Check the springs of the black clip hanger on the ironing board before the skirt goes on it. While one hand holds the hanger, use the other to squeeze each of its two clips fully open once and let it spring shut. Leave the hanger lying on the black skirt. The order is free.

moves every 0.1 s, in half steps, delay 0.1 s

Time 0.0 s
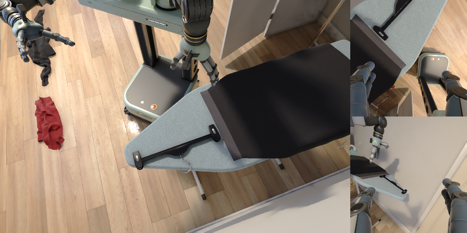C563 R394625379574507433441460430126t500425646i512574647m488574647e363620440 L509643364500600500410500544126t500575645i512426647m488426647e504590387

R500498500 L500498500
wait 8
L498500499500502500500t500499500i500501500m500501500
L496502495499512497500t500488500i500512500m500512500
L493506489497526493500i500512500m500512500
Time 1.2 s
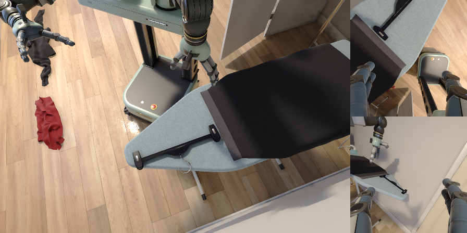C563 R394625379574507433441460430126t500425646i512574647m488574647e363620440 L509643364500600500410500544126t500575645i512426647m488426647e504590387

L491510480495544490500t500489500i500511500m500511500
L489514472492560486500t500493499i500511499m500511499
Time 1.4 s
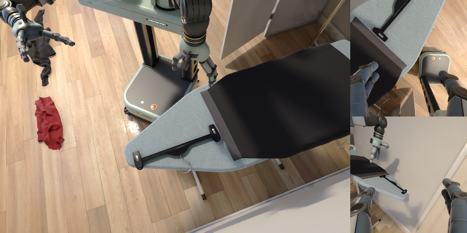C563 R394625379574507433441460430126t500425646i512574647m488574647e363620440 L508643363501600499413501549113t500566646i512435647m488435647e503590387

L486520466490578482500t500494500i500511500m500511500
L483524459487594478500t500494500i500511500m500511500
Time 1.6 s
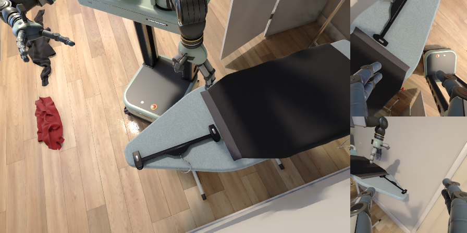C563 R394625379574507433441460430126t500425646i512574647m488574647e363620440 L508644361504600497421505561104t500561646i512440647m488440647e501591386

L482526456487602476500t500494500i500512499m500512499
L480526455487606476500t500493500i500512496m500512496
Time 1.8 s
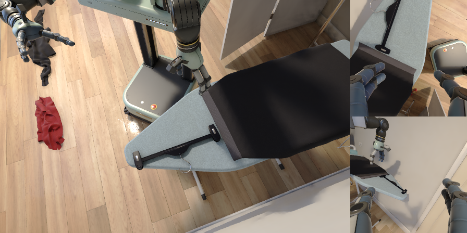C563 R394625379574507433441460430126t500425646i512574647m488574647e363620440 L506646358509599492439511579093t500558646i512448647m488448647e498593386

L480526455487606476500t500492500i500512491m500512491
L481526454489606475500t500491500i500514485m500514485
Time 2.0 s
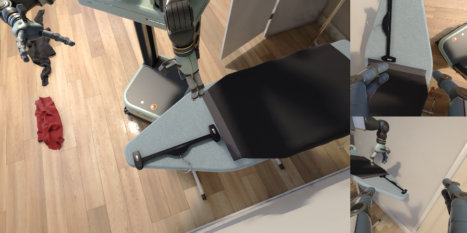C563 R394625379574507433441460430126t500425646i512574647m488574647e363620440 L505649354512598485466518592082t500554646i512455645m488455645e495595387

L481526454489606475500t500491497
L481528451490606473500t500491493i500503493m500503493
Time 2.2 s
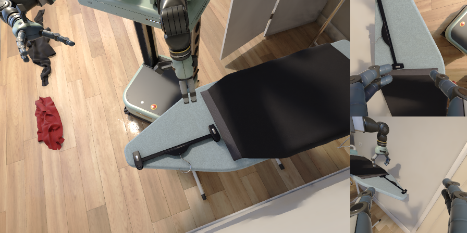C563 R394625379574507433441460430126t500425646i512574647m488574647e363620440 L503651350514597478497523597068t500549646i512464638m488464638e494598387

L481528451492608474500t500491490i500501498m500501498
L481528451493608473500t500489486i500500499m500500499
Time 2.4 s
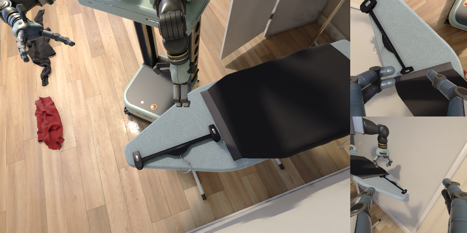C563 R394625379574507433441460430126t500425646i512574647m488574647e363620440 L502653346513595472528524593057t500543643i512469631m488469631e493600387

L483528450495606474500t500490495i500502499m500502499
L482528449496606472500t500489501i500509497m500509497
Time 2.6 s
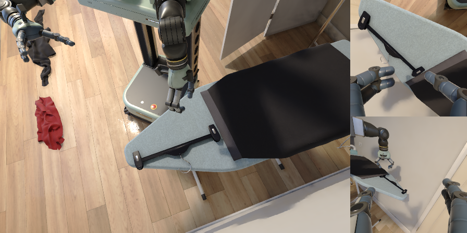C563 R394625379574507433441460430126t500425646i512574647m488574647e363620440 L500656341511594466557522579051t500537636i512468631m488468631e493603386

L483528447499606471500t500503503i500501500m500501500
L481530446501606468500t500501496i500498501m500498501
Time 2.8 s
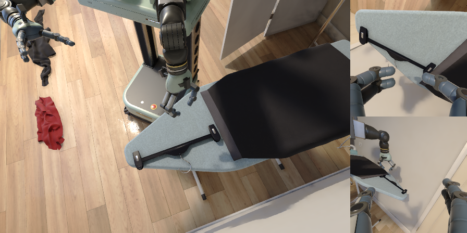C563 R394625379574507433441460430126t500425646i512574647m488574647e363620440 L499658337507592462579518559043t500531634i512471630m488471630e493605385

L481530446502606466500t500503494
L479530445503604464500t500500496
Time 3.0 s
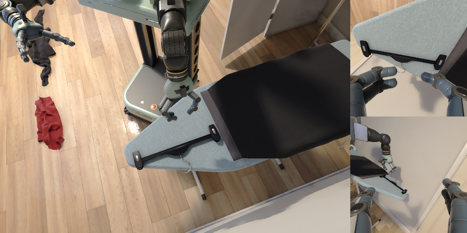C563 R394625379574507433441460430126t500425646i512574647m488574647e363620440 L497660333503592461594510532043t500532635i512472630m488472630e494607381

L480532444506604464500t500500498i500499500m500499500
L480536444508604463500
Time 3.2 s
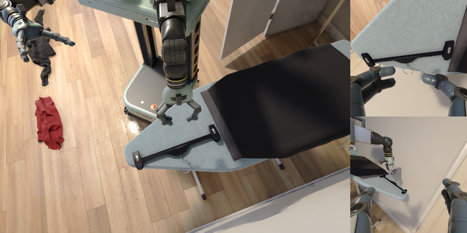C563 R394625379574507433441460430126t500425646i512574647m488574647e363620440 L495663328501592461600500503046t500532630i512469631m488469631e494609377

L482544445512604465500
L482550449516602465500
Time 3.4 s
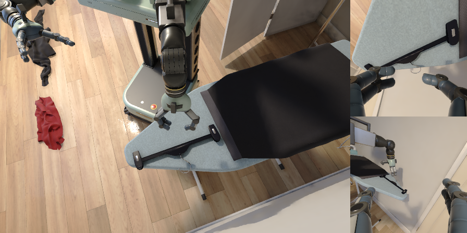C563 R394625379574507433441460430126t500425646i512574647m488574647e363620440 L494666323500593463596490473046t500532630i512469631m488469631e493611371

L483562455523598470500
L485570458529592475500
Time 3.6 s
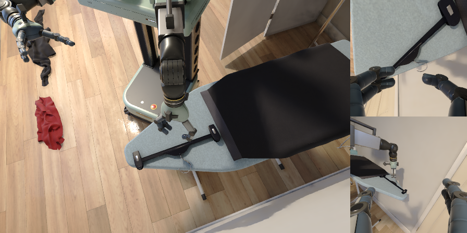C563 R394625379574507433441460430126t500425646i512574647m488574647e363620440 L492670319499594467583483446046t500532630i512469631m488469631e492614364

L489576468535580481500
L493574477534564486500
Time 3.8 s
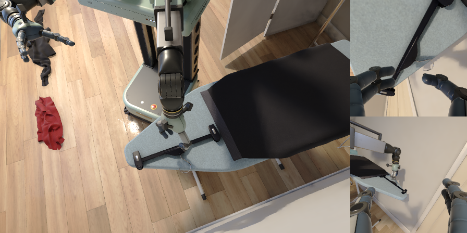C563 R394625379574507433441460430126t500425646i512574647m488574647e363620440 L491676316499597475563482425046t500532630i512469631m488469631e491617356

L496564488532546489500
L497550493526530492500
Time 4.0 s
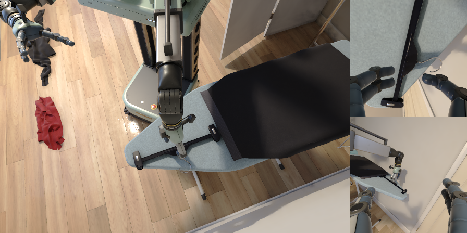C563 R394625379574507433441460430126t500425646i512574647m488574647e363620440 L490683313499599485546487412046t500532630i512469631m488469631e490621347

L498530499516516496500
hold
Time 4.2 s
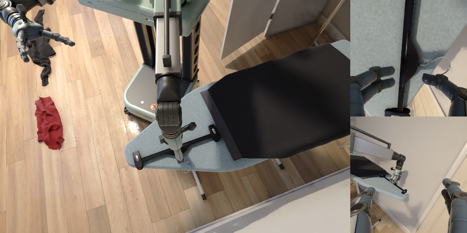C563 R394625379574507433441460430126t500425646i512574647m488574647e363620440 L490688313501600494536494407046t500532630i512469631m488469631e490625342

hold
hold
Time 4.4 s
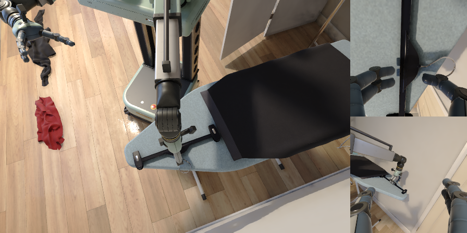C563 R394625379574507433441460430126t500425646i512574647m488574647e363620440 L490689313501600497533497406046t500532630i512469631m488469631e489627340

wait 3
L500496500
hold
hold
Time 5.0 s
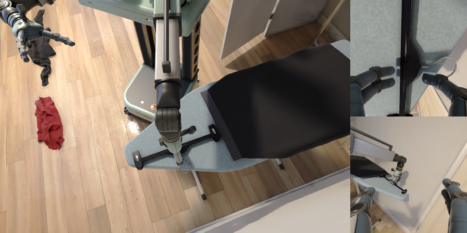C563 R394625379574507433441460430126t500425646i512574647m488574647e363620440 L490689313501600497533497406046t500532630i512469631m488469631e489627340

hold
L499504497502502501500
L499512497
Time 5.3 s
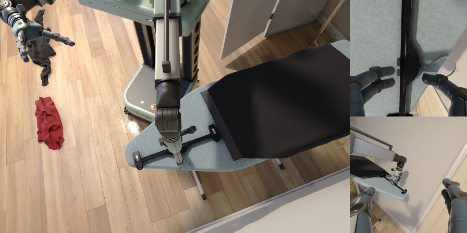C563 R394625379574507433441460430126t500425646i512574647m488574647e363620440 L490689313501600497533497406046t500532630i512469631m488469631e489627340

L499518497
L500518500
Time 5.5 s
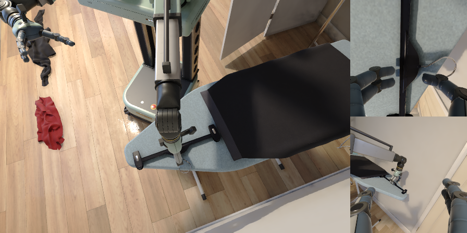C563 R394625379574507433441460430126t500425646i512574647m488574647e363620440 L490690313501600498533497406046t500532630i512469631m488469631e489627339

L500516500
L500514500
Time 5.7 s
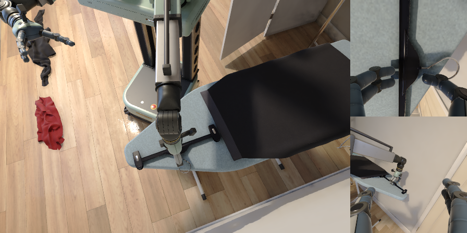C563 R394625379574507433441460430126t500425646i512574647m488574647e363620440 L490692313501600498532498405046t500532630i512469631m488469631e489629339

L500510500
L499508502
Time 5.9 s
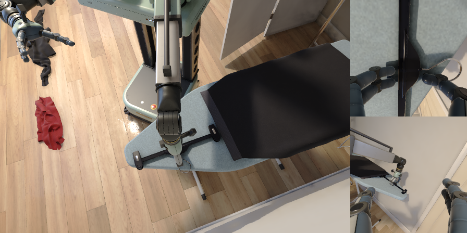C563 R394625379574507433441460430126t500425646i512574647m488574647e363620440 L490693313501600498532498405046t500532630i512469631m488469631e489630339

Lt500493500i500505500m500505500
hold
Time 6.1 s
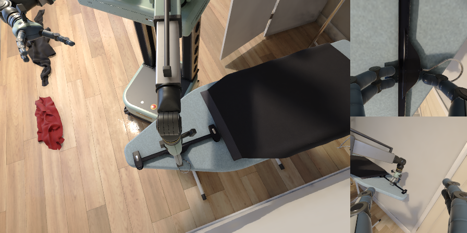C563 R394625379574507433441460430126t500425646i512574647m488574647e363620440 L490693313501600498532498405045t500532630i512469630m488469630e489630339

hold
Lt500497500i500504501m500504501
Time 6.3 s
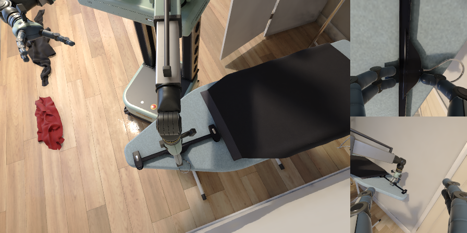C563 R394625379574507433441460430126t500425646i512574647m488574647e363620440 L490694313501600498532498405039t500528630i512472630m488472630e489630339

Lt500498500i500504501m500504501
Li500504501m500504501
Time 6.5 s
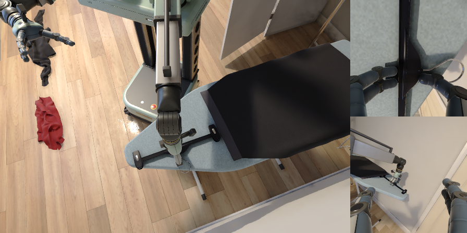C563 R394625379574507433441460430126t500425646i512574647m488574647e363620440 L490694313501600498532498405035t500525630i512473630m488473630e489630339

Lt500503500i500504501m500504501
Lt500501499i500501500m500501500
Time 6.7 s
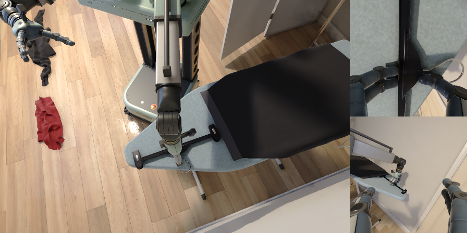C563 R394625379574507433441460430126t500425646i512574647m488574647e363620440 L490694313501600498532498405032t500525630i512475630m488475630e489630339

Lt500496498i500503499m500503499
Lt500491496i500504498m500504498
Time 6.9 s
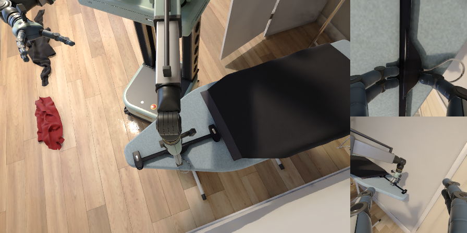C563 R394625379574507433441460430126t500425646i512574647m488574647e363620440 L490694313501600498532498405033t500527630i512477630m488477630e489630339

L501504498i500505498m500505498
Lt500492497i500507499m500506499
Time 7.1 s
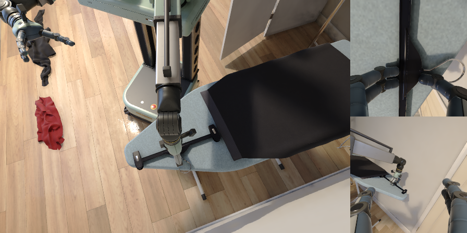C563 R394625379574507433441460430126t500425646i512574647m488574647e363620440 L490694313501600498532498405030t500524629i512477629m488477629e489630339

hold
Li500507499m500507499
Lt500492497
Li500507498
hold
R500500496503502499500t500511500i500488500m500488500 L500498500
R504500489510504499500t500512500 L500486500
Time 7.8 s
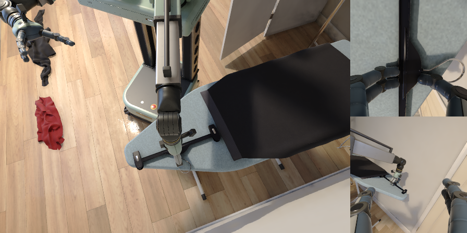C563 R394625379574507433441460430126t500425646i512574647m488574647e363620440 L490694313501600498532498405029t500524629i512477630m488477630e489630339

R511498478518508497500t500511500i500489500m500489500 L498468499501498503500
R516498470528512496500t500508499i500490499m500490499 L495446501504494505500
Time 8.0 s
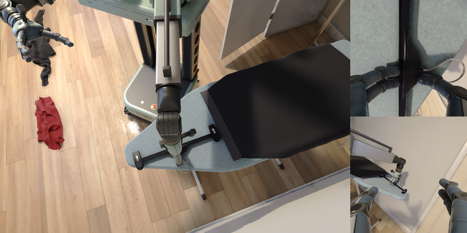C563 R394625379574508433440462430114t500433646i512564647m488564647e364619440 L490693313501600498532498405029t500524629i512477630m488477630e489630339

R527496463539516493500t500506500i500489500m500489500 L489432503507486511500
R539494455549520492500t500506500i500489500m500489500 L480430506515476518500
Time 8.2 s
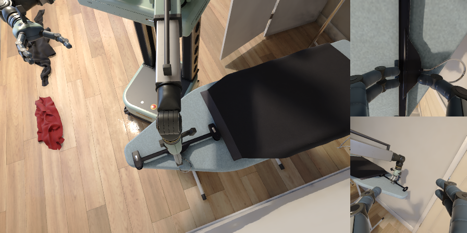C563 R395625376572512431438467429104t500438646i512560647m488560647e365618439 L490690313500600499533499406029t500524629i512477630m488478630e490627339

R555490456557522490500t500506500i500489500m500489500 L473436507519470526500
R568488461563526489500t500507500i500489500m500489500 L467446508524464531500
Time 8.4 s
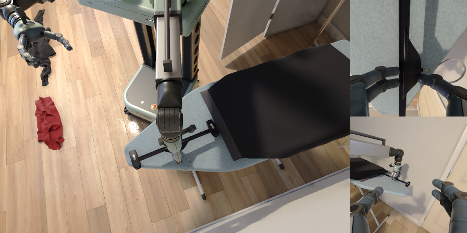C563 R398625373569520430434478429093t500442646i512552647m488552647e369614437 L488684313496600501539503408029t500524629i512477630m488478630e491622337

R580488471566526488500t500508500i500489500m500489500 L464456509527462533500
R589490484566528488500t500508500i500488500m500488500 L463462511527462533500
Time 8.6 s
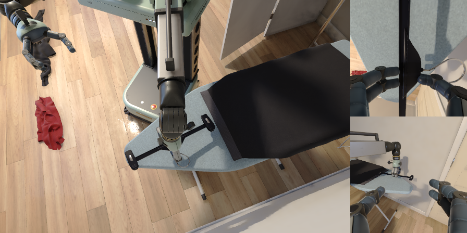C563 R403624369565530430428493430083t500446646i512546647m488546647e375609434 L485679314487599507547512412029t500524629i512477630m488478630e493619335

R595494497565528490500t500509500i500488500m500488500 L465468512527462533500
R598500512565528490500t500509500i500488500m500488500 L465470512526462534500
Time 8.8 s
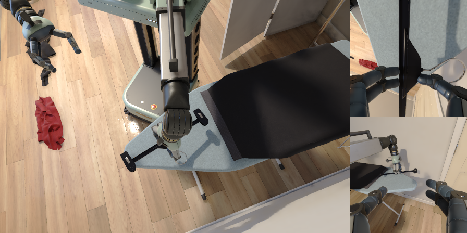C563 R410624367561541432423508436072t500451646i512540647m488540647e382603431 L482676315477596512555523420029t500524629i512477630m488478630e495617332

R598504524562526491500t500509500i500488500m500488500 L465472512526460534500
R596510535560524489500t500510500i500494500m500494500 L465472512526460534500
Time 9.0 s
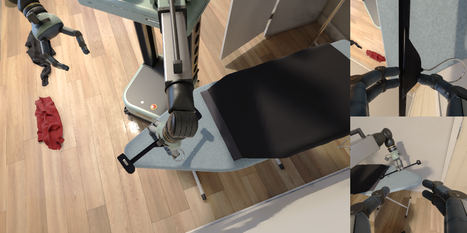C563 R418624367557552436419521445060t500456646i512533647m488533647e390598430 L479674316466593516560535428029t500524629i512477630m488478630e498617331

R594512531560524489500t500512500i500495500m500495500 L465472512529460534500
R593516521563524489500t500512500 L465472512527462533500
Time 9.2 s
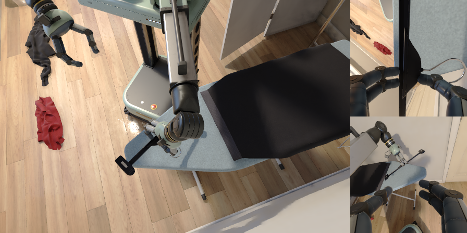C563 R426625370554561442416532456049t500461646i512527647m488527647e397595429 L476672317455588518564546438029t500524629i512477630m488478630e501618331

R593520505563526489500t500503499i500495499m500495499 L463472511526462534500
R592528490562524491500t500514496i500488497m500488497 L464472513526462534500
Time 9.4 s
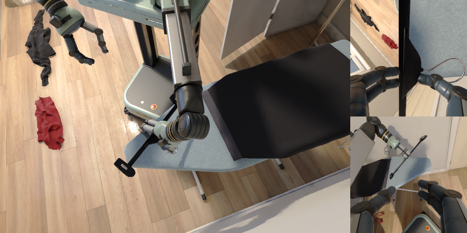C563 R434627372552569449415541468040t500469646i512525647m488525647e404592427 L473669318445581520566556450029t500524629i512477630m488478630e503619331

R588538483555522491500t500506499i500497499m500497499 L464472513526462534500
R578548479547518491500t500515496i500492497m500492497 L464474513525462532500
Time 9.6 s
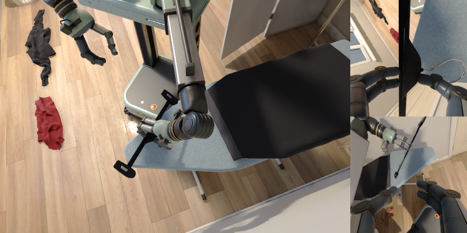C563 R442629372551575459414548482033t500471645i512522646m488522646e411591421 L469667319436574519565566461029t500524629i512477630m488478630e506621332

R565554481539516493500t500497502i500506502m500506502 L468476511524466531500t500492497m500507497
R551554482529512494500 L472478511519470526500
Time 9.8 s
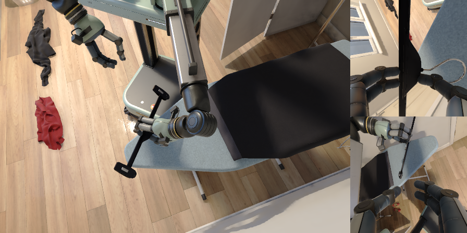C563 R449633371551580467415552494023t500479644i512518645m488518645e416591415 L466665320427567516562574473029t500524629i512477630m488478630e507623335

R537546485521508496500i500507502m500507502 L478482510515476521500
R525538489514506497500 L481486508511482516500
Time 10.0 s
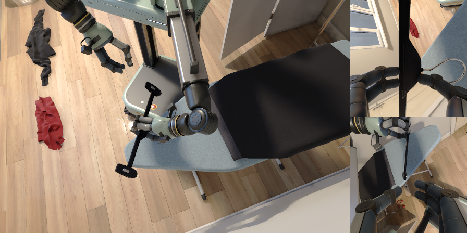C563 R453638369551582473416554503027t500477645i512521646m488521646e420594410 L464663321421559513557580484029t500524629i512477630m488478630e508625337

R516524493508504498500t500499500 L487490506510488511500
hold
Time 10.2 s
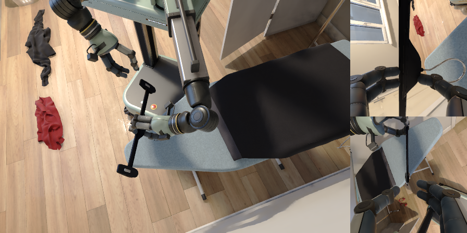C563 R456641368551582476416554507032t500475646i512524647m488524647e422596407 L462661321417555511554584490029t500524629i512477630m488478630e509626340

hold
hold
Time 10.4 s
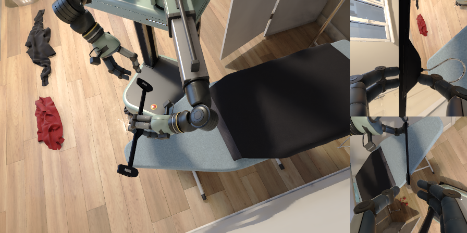C563 R457643368551583477417554509033t500474646i512524647m488524647e423598406 L461661322416553510552585494029t500524629i512477630m488478630e509627340

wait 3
R497496501 L497498501
hold
hold
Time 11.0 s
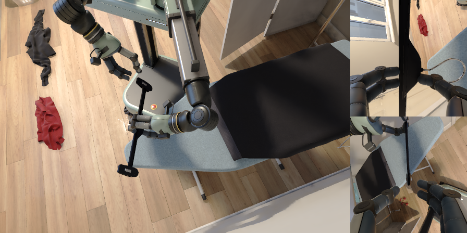C563 R457643368551583477417554509033t500474645i512524647m488524647e423598406 L461661322415553510552585494029t500524629i512477630m488478630e509627340

hold
R505508499
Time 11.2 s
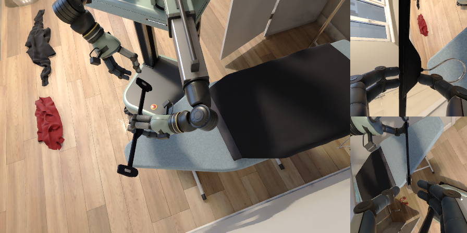C563 R457643368551583477417554509033t500474645i512524647m488524647e423597406 L461661322415553510552585494029t500524629i512477630m488478630e509627340

R515522495
R527540490
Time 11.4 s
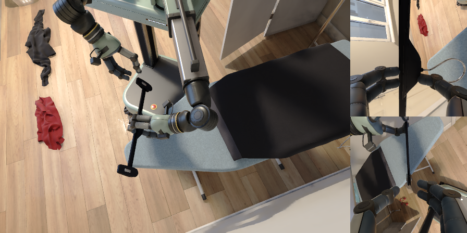C563 R457644367551583477417554509033t500474645i512524647m488524647e423598406 L461661322415553510552585494029t500524629i512477630m488478630e509627340

R534554486
R537558485
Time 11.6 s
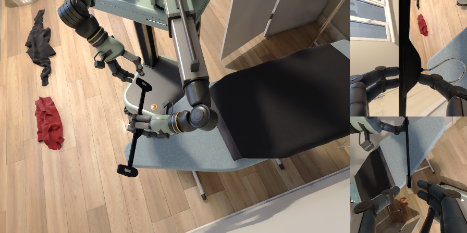C563 R460647367551583477416554509033t500474645i512524647m488524647e425600405 L461661322415553510552585494029t500524629i512477630m488478630e509627340

R534554486t500501500
R531546488500500500500t500509497i500493498m500493498
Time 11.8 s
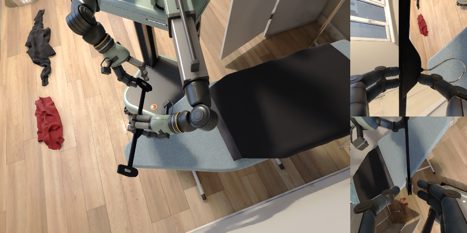C563 R463652365551583477416554509033t500474645i512524647m488524647e427604404 L461661322415553510552585494029t500524629i512477630m488478630e509627340

R524538491t500504500i500497500m500497500
R519528492t500512496i500490497m500490497
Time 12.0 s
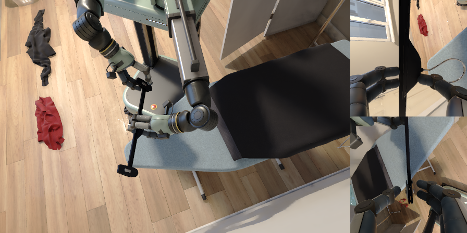C563 R466656364551583477416554509026t500478644i512522646m488522646e430607403 L461661322415553510552585494029t500524629i512477630m488478630e509627340

R513522494t500498501i500501501m500501501
R507512497i500501501m500501501
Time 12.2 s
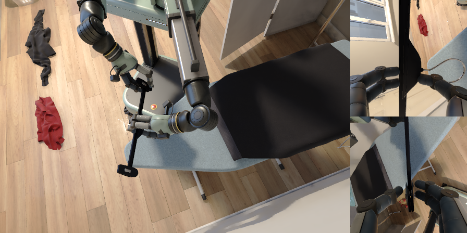C563 R467659363551583477416554509018t500483643i512518645m488518645e431610402 L461661322415553510552585494029t500524629i512477630m488478630e509627340

hold
hold
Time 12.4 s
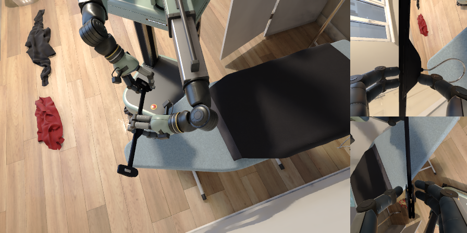C563 R468660363551583477416554509024t500479645i512520646m488520646e432611401 L461661322415553510552585494029t500524629i512477630m488478630e509627340

Rt500503501i500495500m500495500
hold
Rt500504500i500495500m500495500
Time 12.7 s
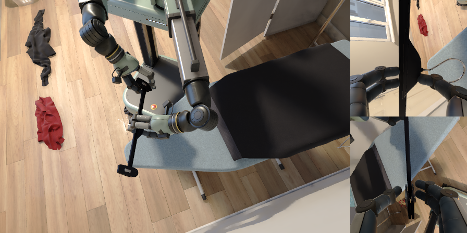C563 R468660363551583477416554509024t500478645i512520647m488520647e432611401 L461661322415553510552585494029t500524629i512477630m488478630e509627340

Rt500505500i500495500m500495500
Rt500505500i500495500m500495500
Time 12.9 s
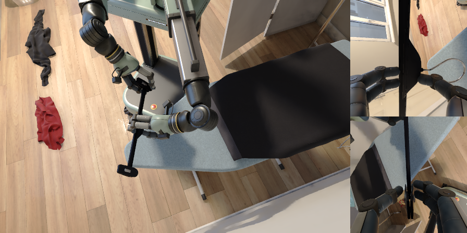C563 R468660363551583477416554509018t500481646i512516647m488516647e432611402 L461661322415553510552585494029t500524629i512477630m488478630e509627340

Rt500505500i500495500m500495500
Rt500501499i500499499m500499499
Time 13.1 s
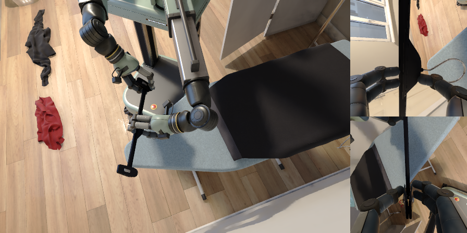C563 R468660363551583477416554509013t500484646i512514647m488514647e432611402 L461661322415553510552585494029t500524629i512477630m488478630e509627340

Rt500514493i500490495m500490495 Lt500493498i500508497m500508496
Rt500526486i500480490m500480490
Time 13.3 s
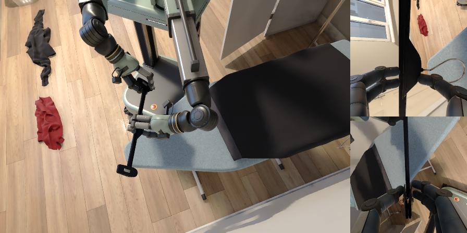C563 R468660363551583477416554509013t500483646i512514647m488513647e432611402 L461661322415553510552585494029t500524629i512477630m488478630e509627340

Rt500533479i500474486m500474486
Rt500530481
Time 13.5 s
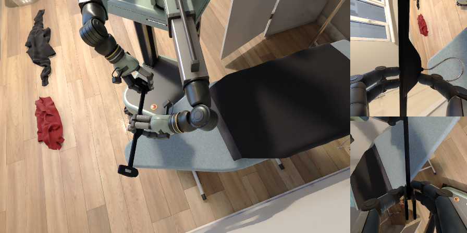C563 R468660363551583477416554509004t500489643i512511645m488510645e432611402 L461661322415553510552585494029t500524630i512478630m488479629e509627340

Rt500527483i500476487m500477488
Ri500476488
Lt500491497i500507497m500506498
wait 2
Rt500514493i500487495m500488495
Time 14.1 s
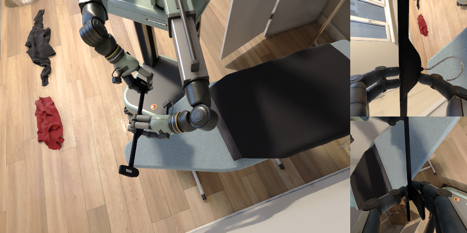C563 R468660363551583477416554509003t500490643i512510645m488509645e432611401 L461661322415553510552585494029t500524630i512478630m488478630e509627340

Rt500501500i500499500m500499500
Rt500498500i500502500m500502500
Rt500497500i500504500m500504500
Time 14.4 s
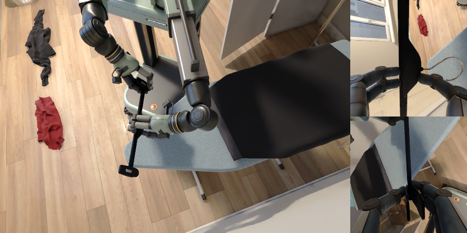C563 R468660363551583477416554509005t500488643i512511646m488510645e432611401 L461661322415553510552585494029t500524630i512478630m488478630e509627340

Rt500496499i500507499m500506499
Rt500494500i500508500m500508500
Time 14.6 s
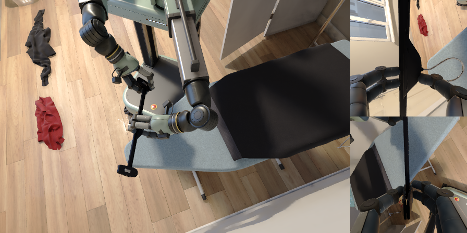C563 R468660363551583477416554509013t500484645i512514646m488514646e432611401 L461661322416553510552585494029t500524630i512478630m488478630e509627340

Rt500492501i500508501m500508501
Rt500496501i500504501m500504501
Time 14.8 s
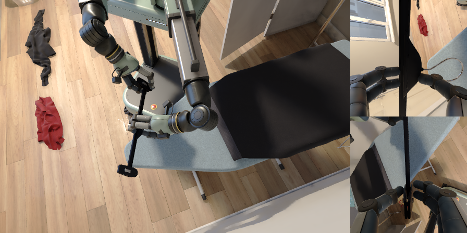C563 R468660363551583477416554509019t500481644i512518646m488518645e432611402 L461661322416553510552585494029t500524630i512478630m488478630e509627340

R493490503t500495501i500504501m500504501 L499502502
R485474510 L502506501
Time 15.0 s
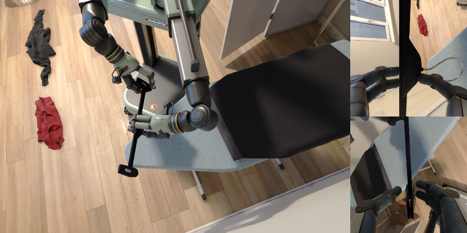C563 R468660363551583477416554509027t500477645i512522646m488522646e432611402 L461661322415553510552585494029t500524630i512478630m488478630e509627340

R470452507 L508514502
R455430501i500501500 L514520504
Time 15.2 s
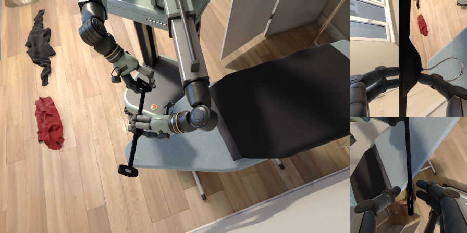C563 R467659363551583477416554509031t500475645i512523647m488523647e431610402 L461661322415553510552585494029t500524630i512478630m488478630e509627340

R446422481m500501500 L516520528
R441422455 L517514569
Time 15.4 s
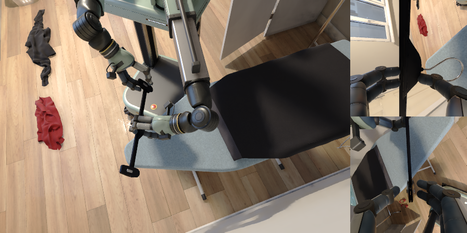C563 R464654364551583477416554509032t500474645i512524647m488524647e429606402 L462663322415553510552585494029t500524630i512478630m488478630e510629340

R448436431 L515504607
R458454419 L511496628
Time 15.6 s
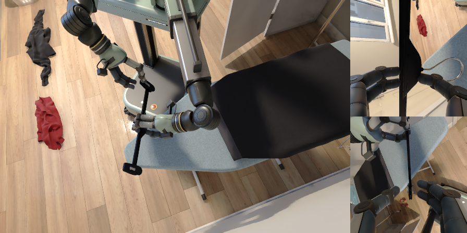C563 R459647361551583477416554509033t500474645i512524647m488524647e425601400 L464665325415552510552585494029t500524630i512478630m488478630e511630344

R469472416 L507490632500500500500
R476484416500502500500 L505486631
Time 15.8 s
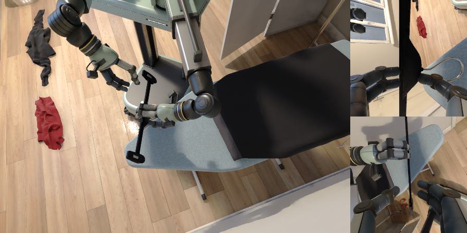C563 R456643355551583477416554509033t500474645i512524647m488524647e422597393 L465665336415553509552585494029t500524630i512478630m488478630e512630354

R485492423 L503484619
R494500433 L500484605
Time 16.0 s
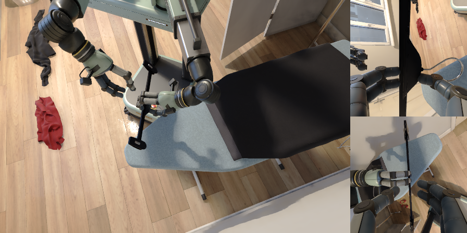C563 R454641348551583477416554509033t500474645i512524647m488524647e421595386 L466664346415552509552585494029t500524630i512478630m488478630e512629365

R500508446500500500500 L497484582
R504512458 L497486563
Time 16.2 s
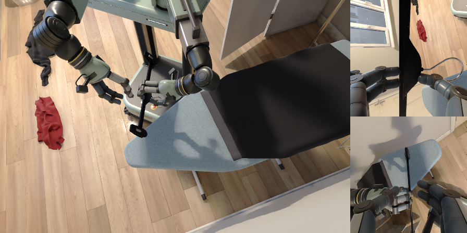C563 R453641342551583477417554510033t500474645i512524647m488524647e420595380 L466663356415553509552585494029t500524630i512478630m488478630e511628375

R503510472 L498488543
R502506485
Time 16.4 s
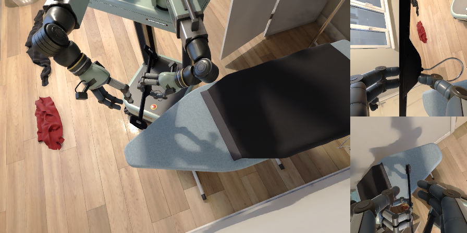C563 R453642338551583478416554510033t500474645i512524647m488524647e420596376 L466662362415553509552585494029t500524630i512478630m488478630e511627380

hold
hold
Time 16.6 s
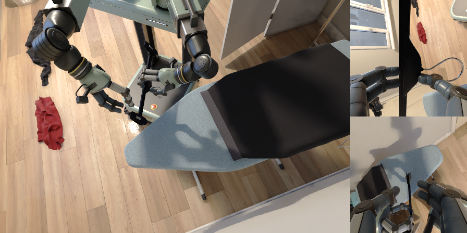C563 R453643336551583478416554509033t500474645i512524647m488524647e421596374 L466661364415553509552585494029t500524630i512478630m488478630e511627383

hold
R507510497
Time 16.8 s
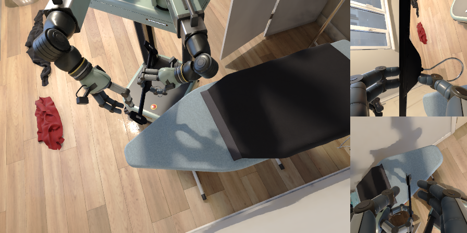C563 R454643336551583477416554509033t500474645i512524647m488524647e421597374 L466661364415552509552585494029t500524630i512478630m488478630e511627383

R515522495
R527540490
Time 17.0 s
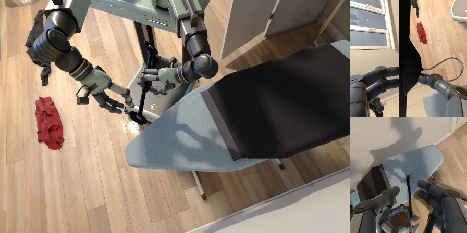C563 R454644335551583477416554509033t500474645i512524647m488524647e421597374 L466661364415552509552585494029t500524630i512478630m488478630e511627383

R536554487501498503500
R539558486
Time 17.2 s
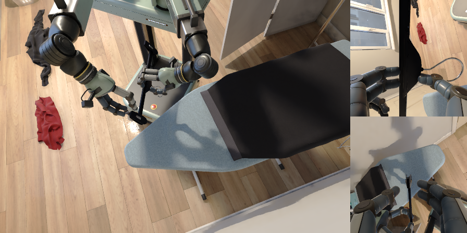C563 R456648334551583478416554510033t500474645i512524647m488524647e422599373 L466661364415552510552585494029t500524630i512478630m488478630e511627383

R539556486t500504500i500497500m500497500
R531548488t500508498i500493498m500493498
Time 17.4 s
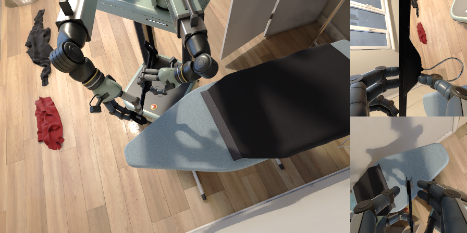C563 R460653333550584478416553509033t500474645i512524647m488524647e426603372 L466661364415552510552585494029t500524630i512478630m488478630e511627383

R527540490t500503500i500497500m500497500
R519530492t500512496i500490497m500490497
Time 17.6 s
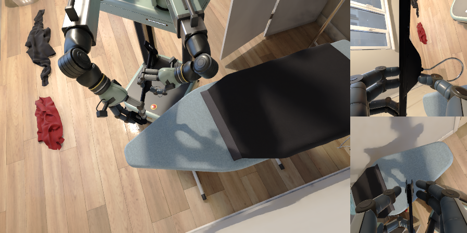C563 R463657332550584478416553509024t500479645i512520646m488521646e428607370 L466661364415552510552585494029t500524630i512478630m488478630e511627383

R513522494t500498501i500501501m500501501
hold
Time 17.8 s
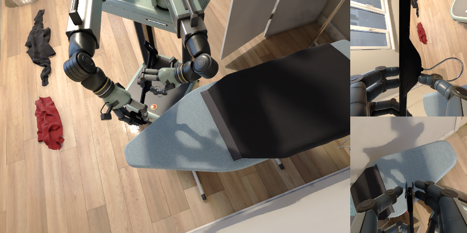C563 R464659331550584478416553509017t500483644i512517645m488517645e430609370 L466661364415552510552585494029t500524630i512478630m488478630e511627383

Lt500491496m500506498
hold
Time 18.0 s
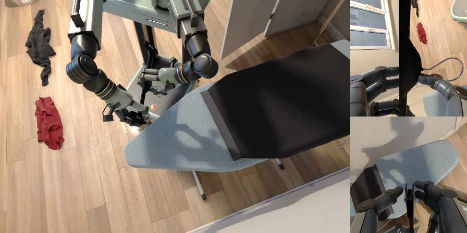C563 R465661331550584478416553509023t500479645i512519647m488520646e431611369 L466661364415552510552585494029t500524630i512478630m488478630e511627383

R499498502t500504500i500495500m500495500
Rm500495500
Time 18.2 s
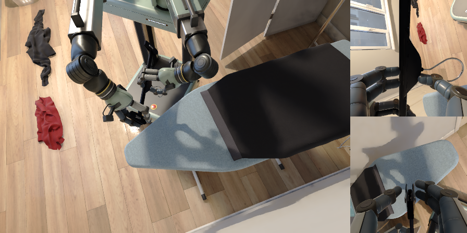C563 R465661331550584478416553509025t500478645i512520647m488520647e431611369 L466661364415552510552585494029t500524630i512478630m488478630e511627383

Rt500505500i500494500m500495500
Rt500504500i500494500m500495500
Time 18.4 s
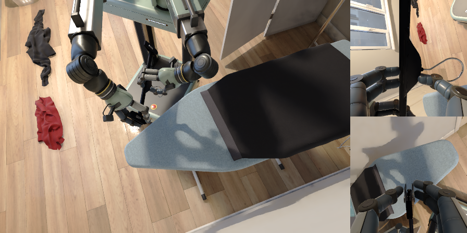C563 R465661331550584478416553509018t500482645i512516647m488517647e431611369 L466661364415552510552585494029t500524630i512478630m488478630e511627383

Rt500504500i500495500m500495500
Rt500502500i500494500m500495500
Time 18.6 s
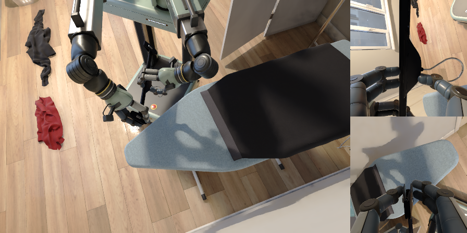C563 R465661331550584478416553509014t500483645i512514647m488515647e431611369 L466661364415552510552585494029t500524630i512478630m488478630e511627383

Rt500506498i500495498m500495498
Rt500519491i500485493m500486494
Rt500531482i500477487m500477488
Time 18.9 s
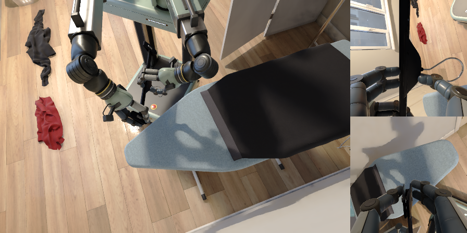C563 R465661331550584478416553509012t500483646i512512648m488513647e431611369 L466661364415552509552585494029t500524630i512478630m488478630e511627383

Rt500533479i500474485m500475486
Rt500529482i500474486m500477488
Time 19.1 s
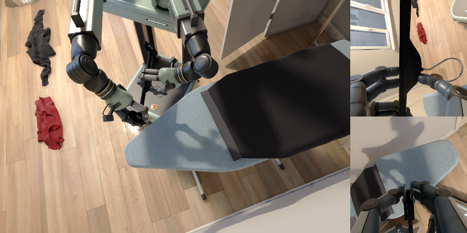C563 R465661331550584478416553509005t500488644i512510646m488510646e431611369 L466661365415552510552585494029t500524630i512478630m488478630e511627383

hold
R499498502
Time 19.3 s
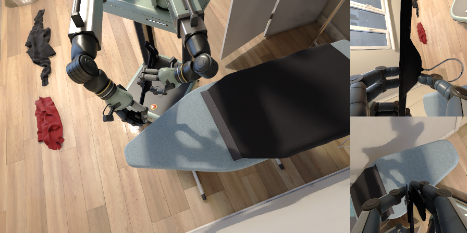C563 R465661331550584478416553509003t500490643i512510645m488509645e431611369 L465661365415552510552585494029t500524630i512478630m488478630e511627383

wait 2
Rt500515493i500486494m500488495
Rt500499500i500499500m500499500
Rt500498500i500502500m500502500
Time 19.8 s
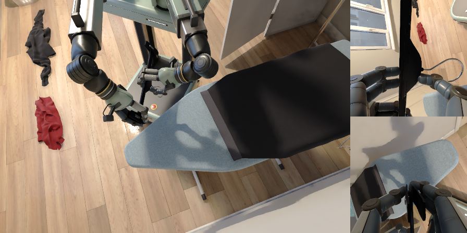C563 R465661331550584478416553509004t500489643i512510646m488510645e431611369 L465661365415552509552585494029t500524630i512478630m488478630e511627383

Rt500497500i500504500m500504500
Rt500496499i500508499m500506499
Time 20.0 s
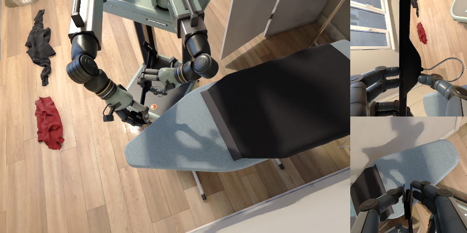C563 R465661331550584478416553509012t500484645i512513647m488514646e431611369 L466661364415552509552585494029t500524630i512478630m488478630e511627383

Rt500493500i500509500m500508500
Rt500491501m500508500
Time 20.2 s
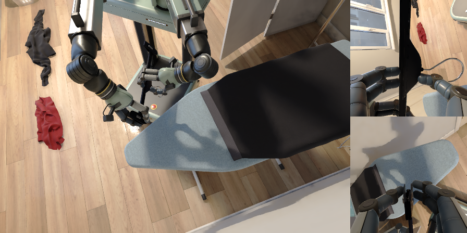C563 R465661331550584478416553509017t500483644i512517646m488516646e431611369 L466661364415552509552585494029t500524630i512478630m488478630e511627383

Rt500496501i500503500m500504500
R493488503t500488501i500512500m500512500
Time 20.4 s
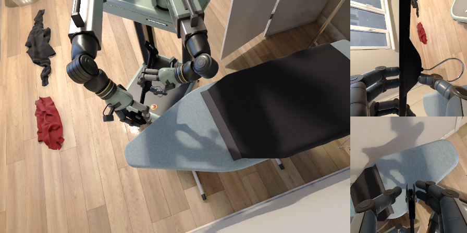C563 R465661331550584478416553509027t500477645i512521646m488521646e431611369 L466661364415552509552585494029t500524630i512478630m488478630e511627383

R484472507t500485500i500516500m500516500
R468448514t500486500
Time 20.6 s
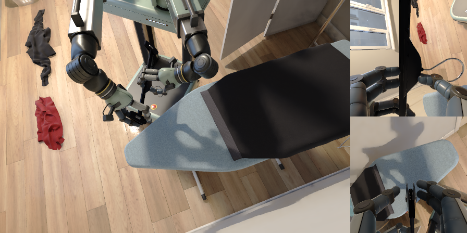C563 R465660331550584478416553509036t500472645i512526646m488526646e431611369 L466661364415552510552585494029t500524630i512478630m488478630e511627383

R453424520m500509500
R441406525499500502500 L504498500498500499500
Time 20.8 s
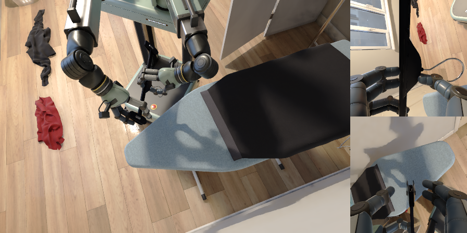C563 R462656332550584478416553509055t500463645i512535646m488535646e429608370 L466661364415552510552585494029t500524630i512478630m488478630e511627383

R433398530 L516500500498502496500
R426404537498504508500 L536502498498502492500
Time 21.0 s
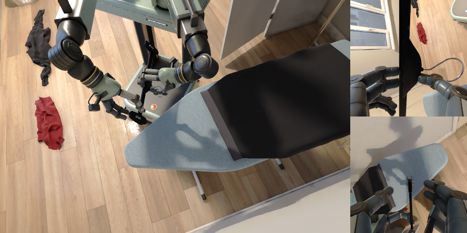C563 R457648334550584478416553509059t500462645i512537646m488537646e425602372 L466661364416553509552585494029t500524630i512478630m488478630e511627383

R420418548495510516500 L556506496497504486500
R416438554492518525500 L577508493495506481500
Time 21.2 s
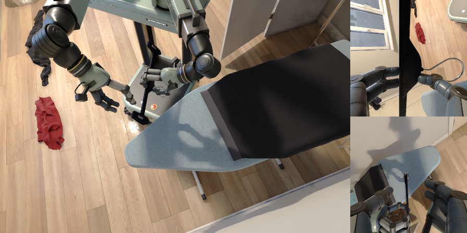C563 R451640337548584476415551509059t500461645i512537646m488538646e421595375 L469662364417555510554584493029t500524630i512478630m488478630e512626383

R415456559490522532500 L594510491493508477500
R417470560491524534500 L609512489492508474500
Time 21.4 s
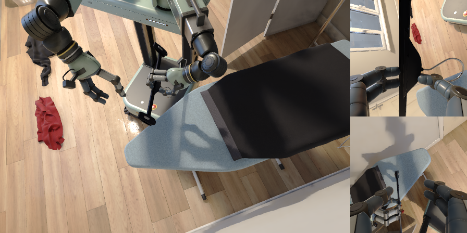C563 R444635342540587472412545513059t500461645i512537646m488538646e418589381 L476663364420559510559581490029t500524630i512478630m488478630e516625382

R420476559490524536500 L621514489493508473500
R424478557488522535500 L627516488493510470500
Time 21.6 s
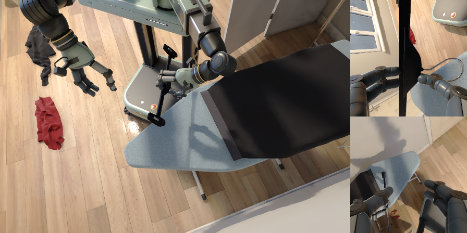C563 R437633347530590467409537518059t500461645i512537646m488538646e418586389 L485664363425565510564576487029t500524630i512478630m488478630e521623380

R430482554489522533500 L631516488493510470500
R440484545491518527500 L631516488491510469500
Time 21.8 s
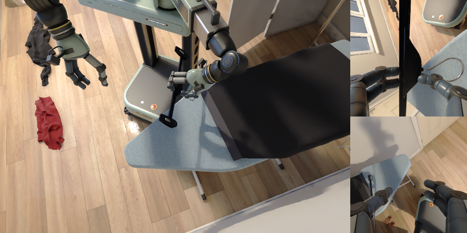C563 R430631351518591462407528523059t500461645i512537646m488538646e418584396 L496666362431571511569570484029t500524630i512478630m488478630e527622378

R451488536494516522500 L631516488492510467500
R465490523495510516500 L631516488492510467500
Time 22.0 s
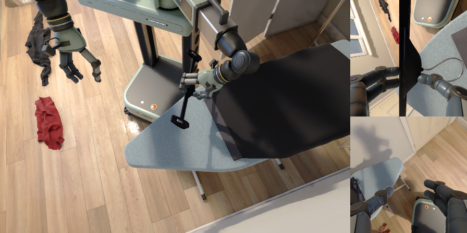C563 R425630355509591459406522527059t500461645i512537646m488538646e418583402 L507667361437577511574564480029t500524630i512478630m488478630e533620377

R480494514 L629518487492510467500
L630518490491510469500
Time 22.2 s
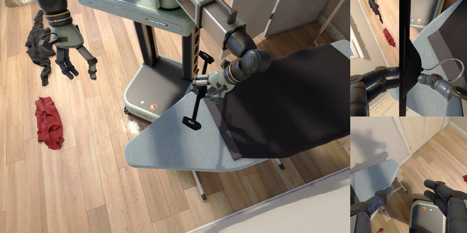C563 R422630357504591458406518529059t500461645i512537646m488538646e418583406 L518669359445583511579556477029t500524630i512478630m488478630e538619375

L628518489491510469500t500491495i500506498
L631518488491510469500
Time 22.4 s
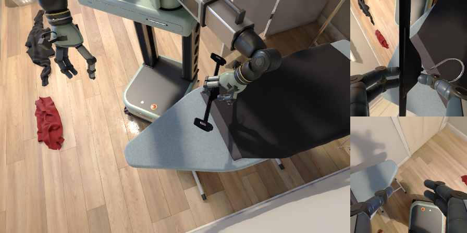C563 R422630357503590458406517530059t500461645i512537646m488538646e418583407 L529671359452587510583549473029t500524630i512478630m488478630e544618374

L629516487492510467500
L629516487492510467500
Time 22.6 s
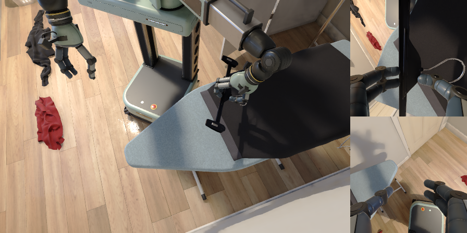C563 R422630357503591458406517530059t500461645i512537646m488538646e418583407 L540672357460591509586541469029t500524629i512478630m488478630e550617373

L630516490492510467500
L627518488491510469500
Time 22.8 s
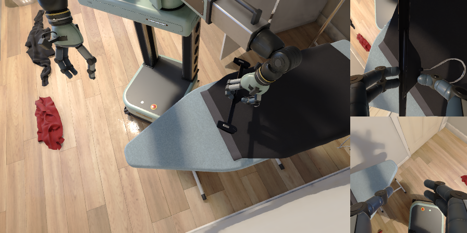C563 R422630357503591458406517530059t500461645i512537646m488538646e418583407 L551674356469595508588532466029t500523629i512477630m488478630e555617372

L624518488491508469500
L612524488491508469500
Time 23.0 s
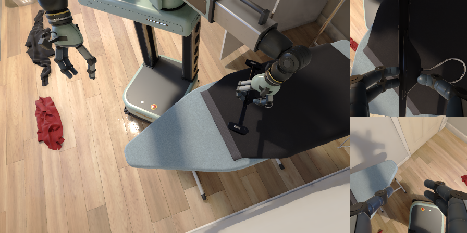C563 R422630357503591458406517530059t500461645i512537646m488538646e418583407 L562676355477597506590524463029t500523629i512477630m488478630e560617372

L600530493491508472500
L579540494493508473500
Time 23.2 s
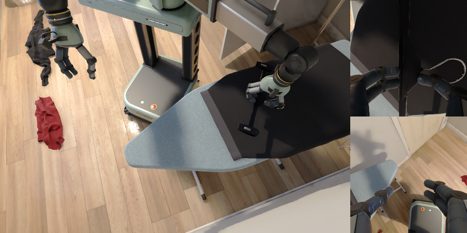C563 R422630357503591458406517530059t500461645i512537646m488538646e418583407 L572678354485599504591515461029t500523629i512477630m488478630e565617372

L559550496494508475500
L537554497495506478500
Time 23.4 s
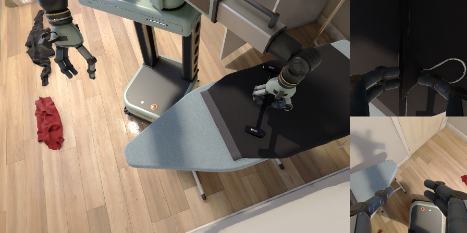C563 R422630357503591458406517530059t500461645i512537646m488538646e418583407 L579682354492600503590508458029t500523629i512477630m488478630e567619372

L522552499494506482500
L510546499495504485500
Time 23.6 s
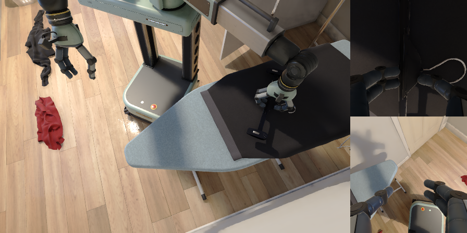C563 R422630357503591458406517530059t500461645i512537646m488538646e418583407 L582686353498600501590502456029t500523629i512477630m488478630e568623372

L503534499
L497524501497502493500
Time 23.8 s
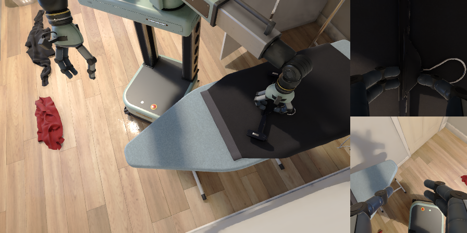C563 R422630357503591458406517530059t500461645i512537646m488538646e418583407 L583690353502600500589498455029t500523629i512477630m488478630e567627373

L497510501
hold
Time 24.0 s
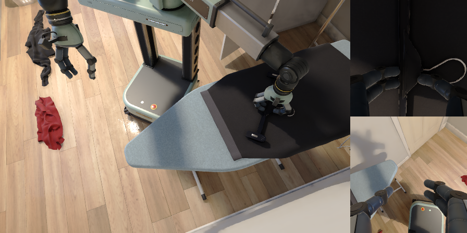C563 R422630357503591458406517530059t500461645i512537646m488538646e418583407 L583692353503600499589496455029t500523629i512477630m488478630e566629373

Lt500491496i500508497m500508497
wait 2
Lt500493497i500507498m500506498
Lt500499499i500501499m500500499
Lt500506501i500494500m500494500
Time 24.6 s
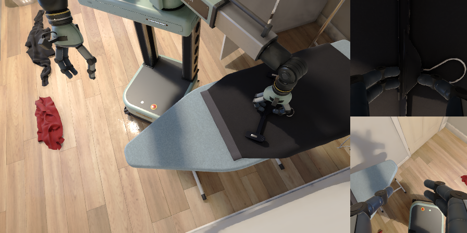C563 R422630357503591458406517530059t500461645i512537646m488538646e418583407 L583693353504600499589496455029t500523629i512477630m488478630e565629374

Lt500508500i500492500m500491500
Lt500508500i500491500m500491500
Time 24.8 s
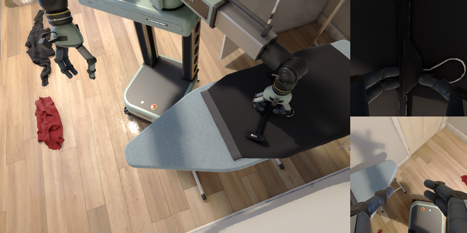C563 R422630357503591458406517530059t500461645i512537646m488538646e418583407 L583693353504600499589496455032t500525629i512476630m488476630e565629374

Lt500505500i500495500m500495500
Lt500502500
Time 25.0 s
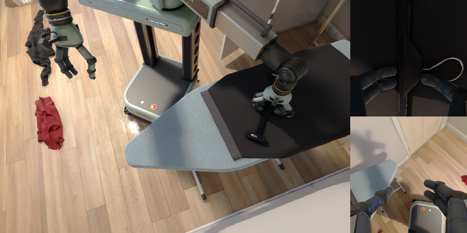C563 R422630357503591458406517530059t500461645i512537646m488538646e418583407 L583693353504600499589496455042t500530629i512471630m488471630e565629374

hold
L500492500
L500478500
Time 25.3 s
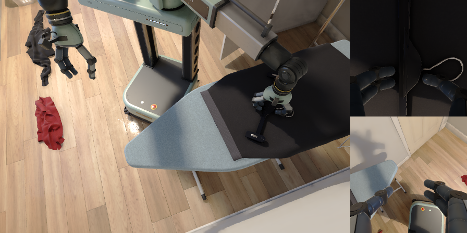C563 R422630357503591458406517530059t500461645i512537646m488538646e418583407 L583693353504600499589496455046t500533629i512469630m488469630e565629374

L497456501
L496436502498500499500
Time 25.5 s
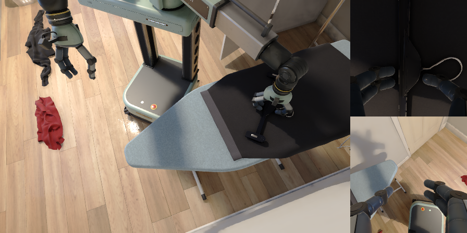C563 R422630357503591458406517530059t500461645i512537646m488538646e418583407 L583692353504600499589496455046t500533629i512469630m488469630e565629374

L489418510492500493500t500504506i500494508m500494508
L483408520482500487500t500506507
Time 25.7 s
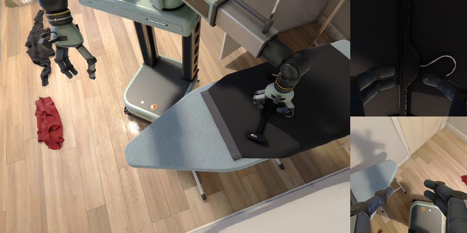C563 R422630357503591458406517530059t500461645i512537646m488538646e418583407 L583687353504600498589496455047t500533629i512469630m488469630e565625374

L474406531475500480500i500494507m500494507
L468412537470500477500
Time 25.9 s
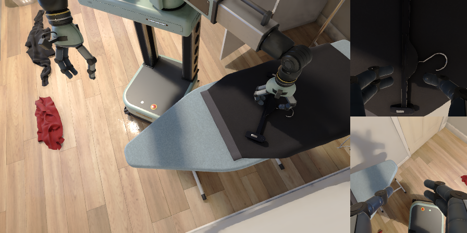C563 R422630357503591458406517530059t500461645i512537646m488538646e418583407 L582680354507600495589492455055t500536634i512464636m488464636e562619377

L467422539468502476500
L468430537470502477500
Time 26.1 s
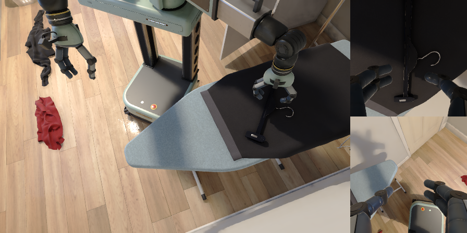C563 R422630357503591458406517530059t500461645i512537646m488538646e418583407 L580673357513598486588482456059t500538636i512462639m488462638e556614385

L474442531472502481500
L478452524479500485500t500501501
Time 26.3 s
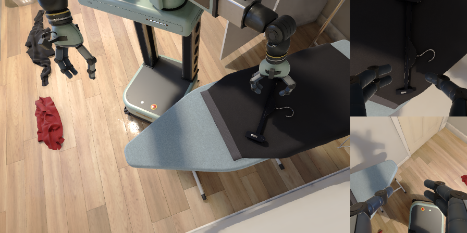C563 R422630357503591458406517530059t500461645i512537646m488538646e418583407 L578667360520595477586472458060t500538637i512461639m488461639e550610393

L485468517486500489500
hold
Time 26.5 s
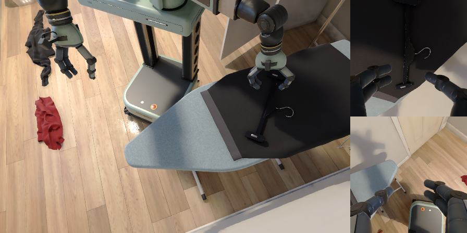C563 R422630357503591458406517530059t500461645i512537646m488538646e418583407 L576663362524593471585465460060t500539637i512461639m488461639e546609399

hold
L497496501
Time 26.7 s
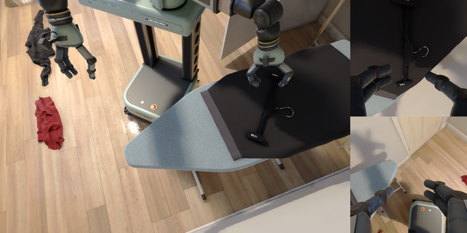C563 R422630357503591458406517530059t500461645i512537646m488538646e418583407 L575661363526591468584462461061t500540638i512461639m488461639e543608402

hold
hold
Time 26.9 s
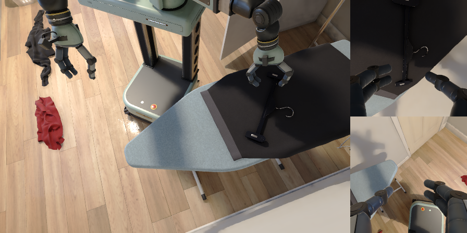C563 R422630357503591458406517530059t500461645i512537646m488538646e418583407 L575660363527591468584462461061t500540638i512461639m488461639e543608402

hold
hold
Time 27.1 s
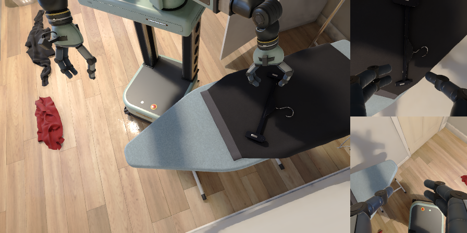C563 R422630357503591458406517530059t500461645i512537646m488538646e418583407 L575660363527591468584462461061t500540638i512461639m488461639e543608402

hold
hold
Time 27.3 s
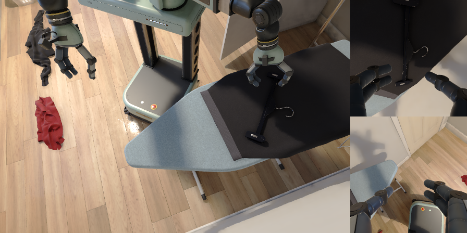C563 R422630357503591458406517530059t500461645i512537646m488538646e418583407 L575660363527591468584462461061t500540638i512461639m488461639e543608402

hold
hold
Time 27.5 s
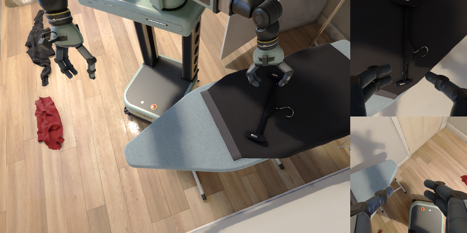C563 R422630357503591458406517530059t500461645i512537646m488538646e418583407 L575660363527591468584462461061t500540638i512461639m488461639e543608402

done
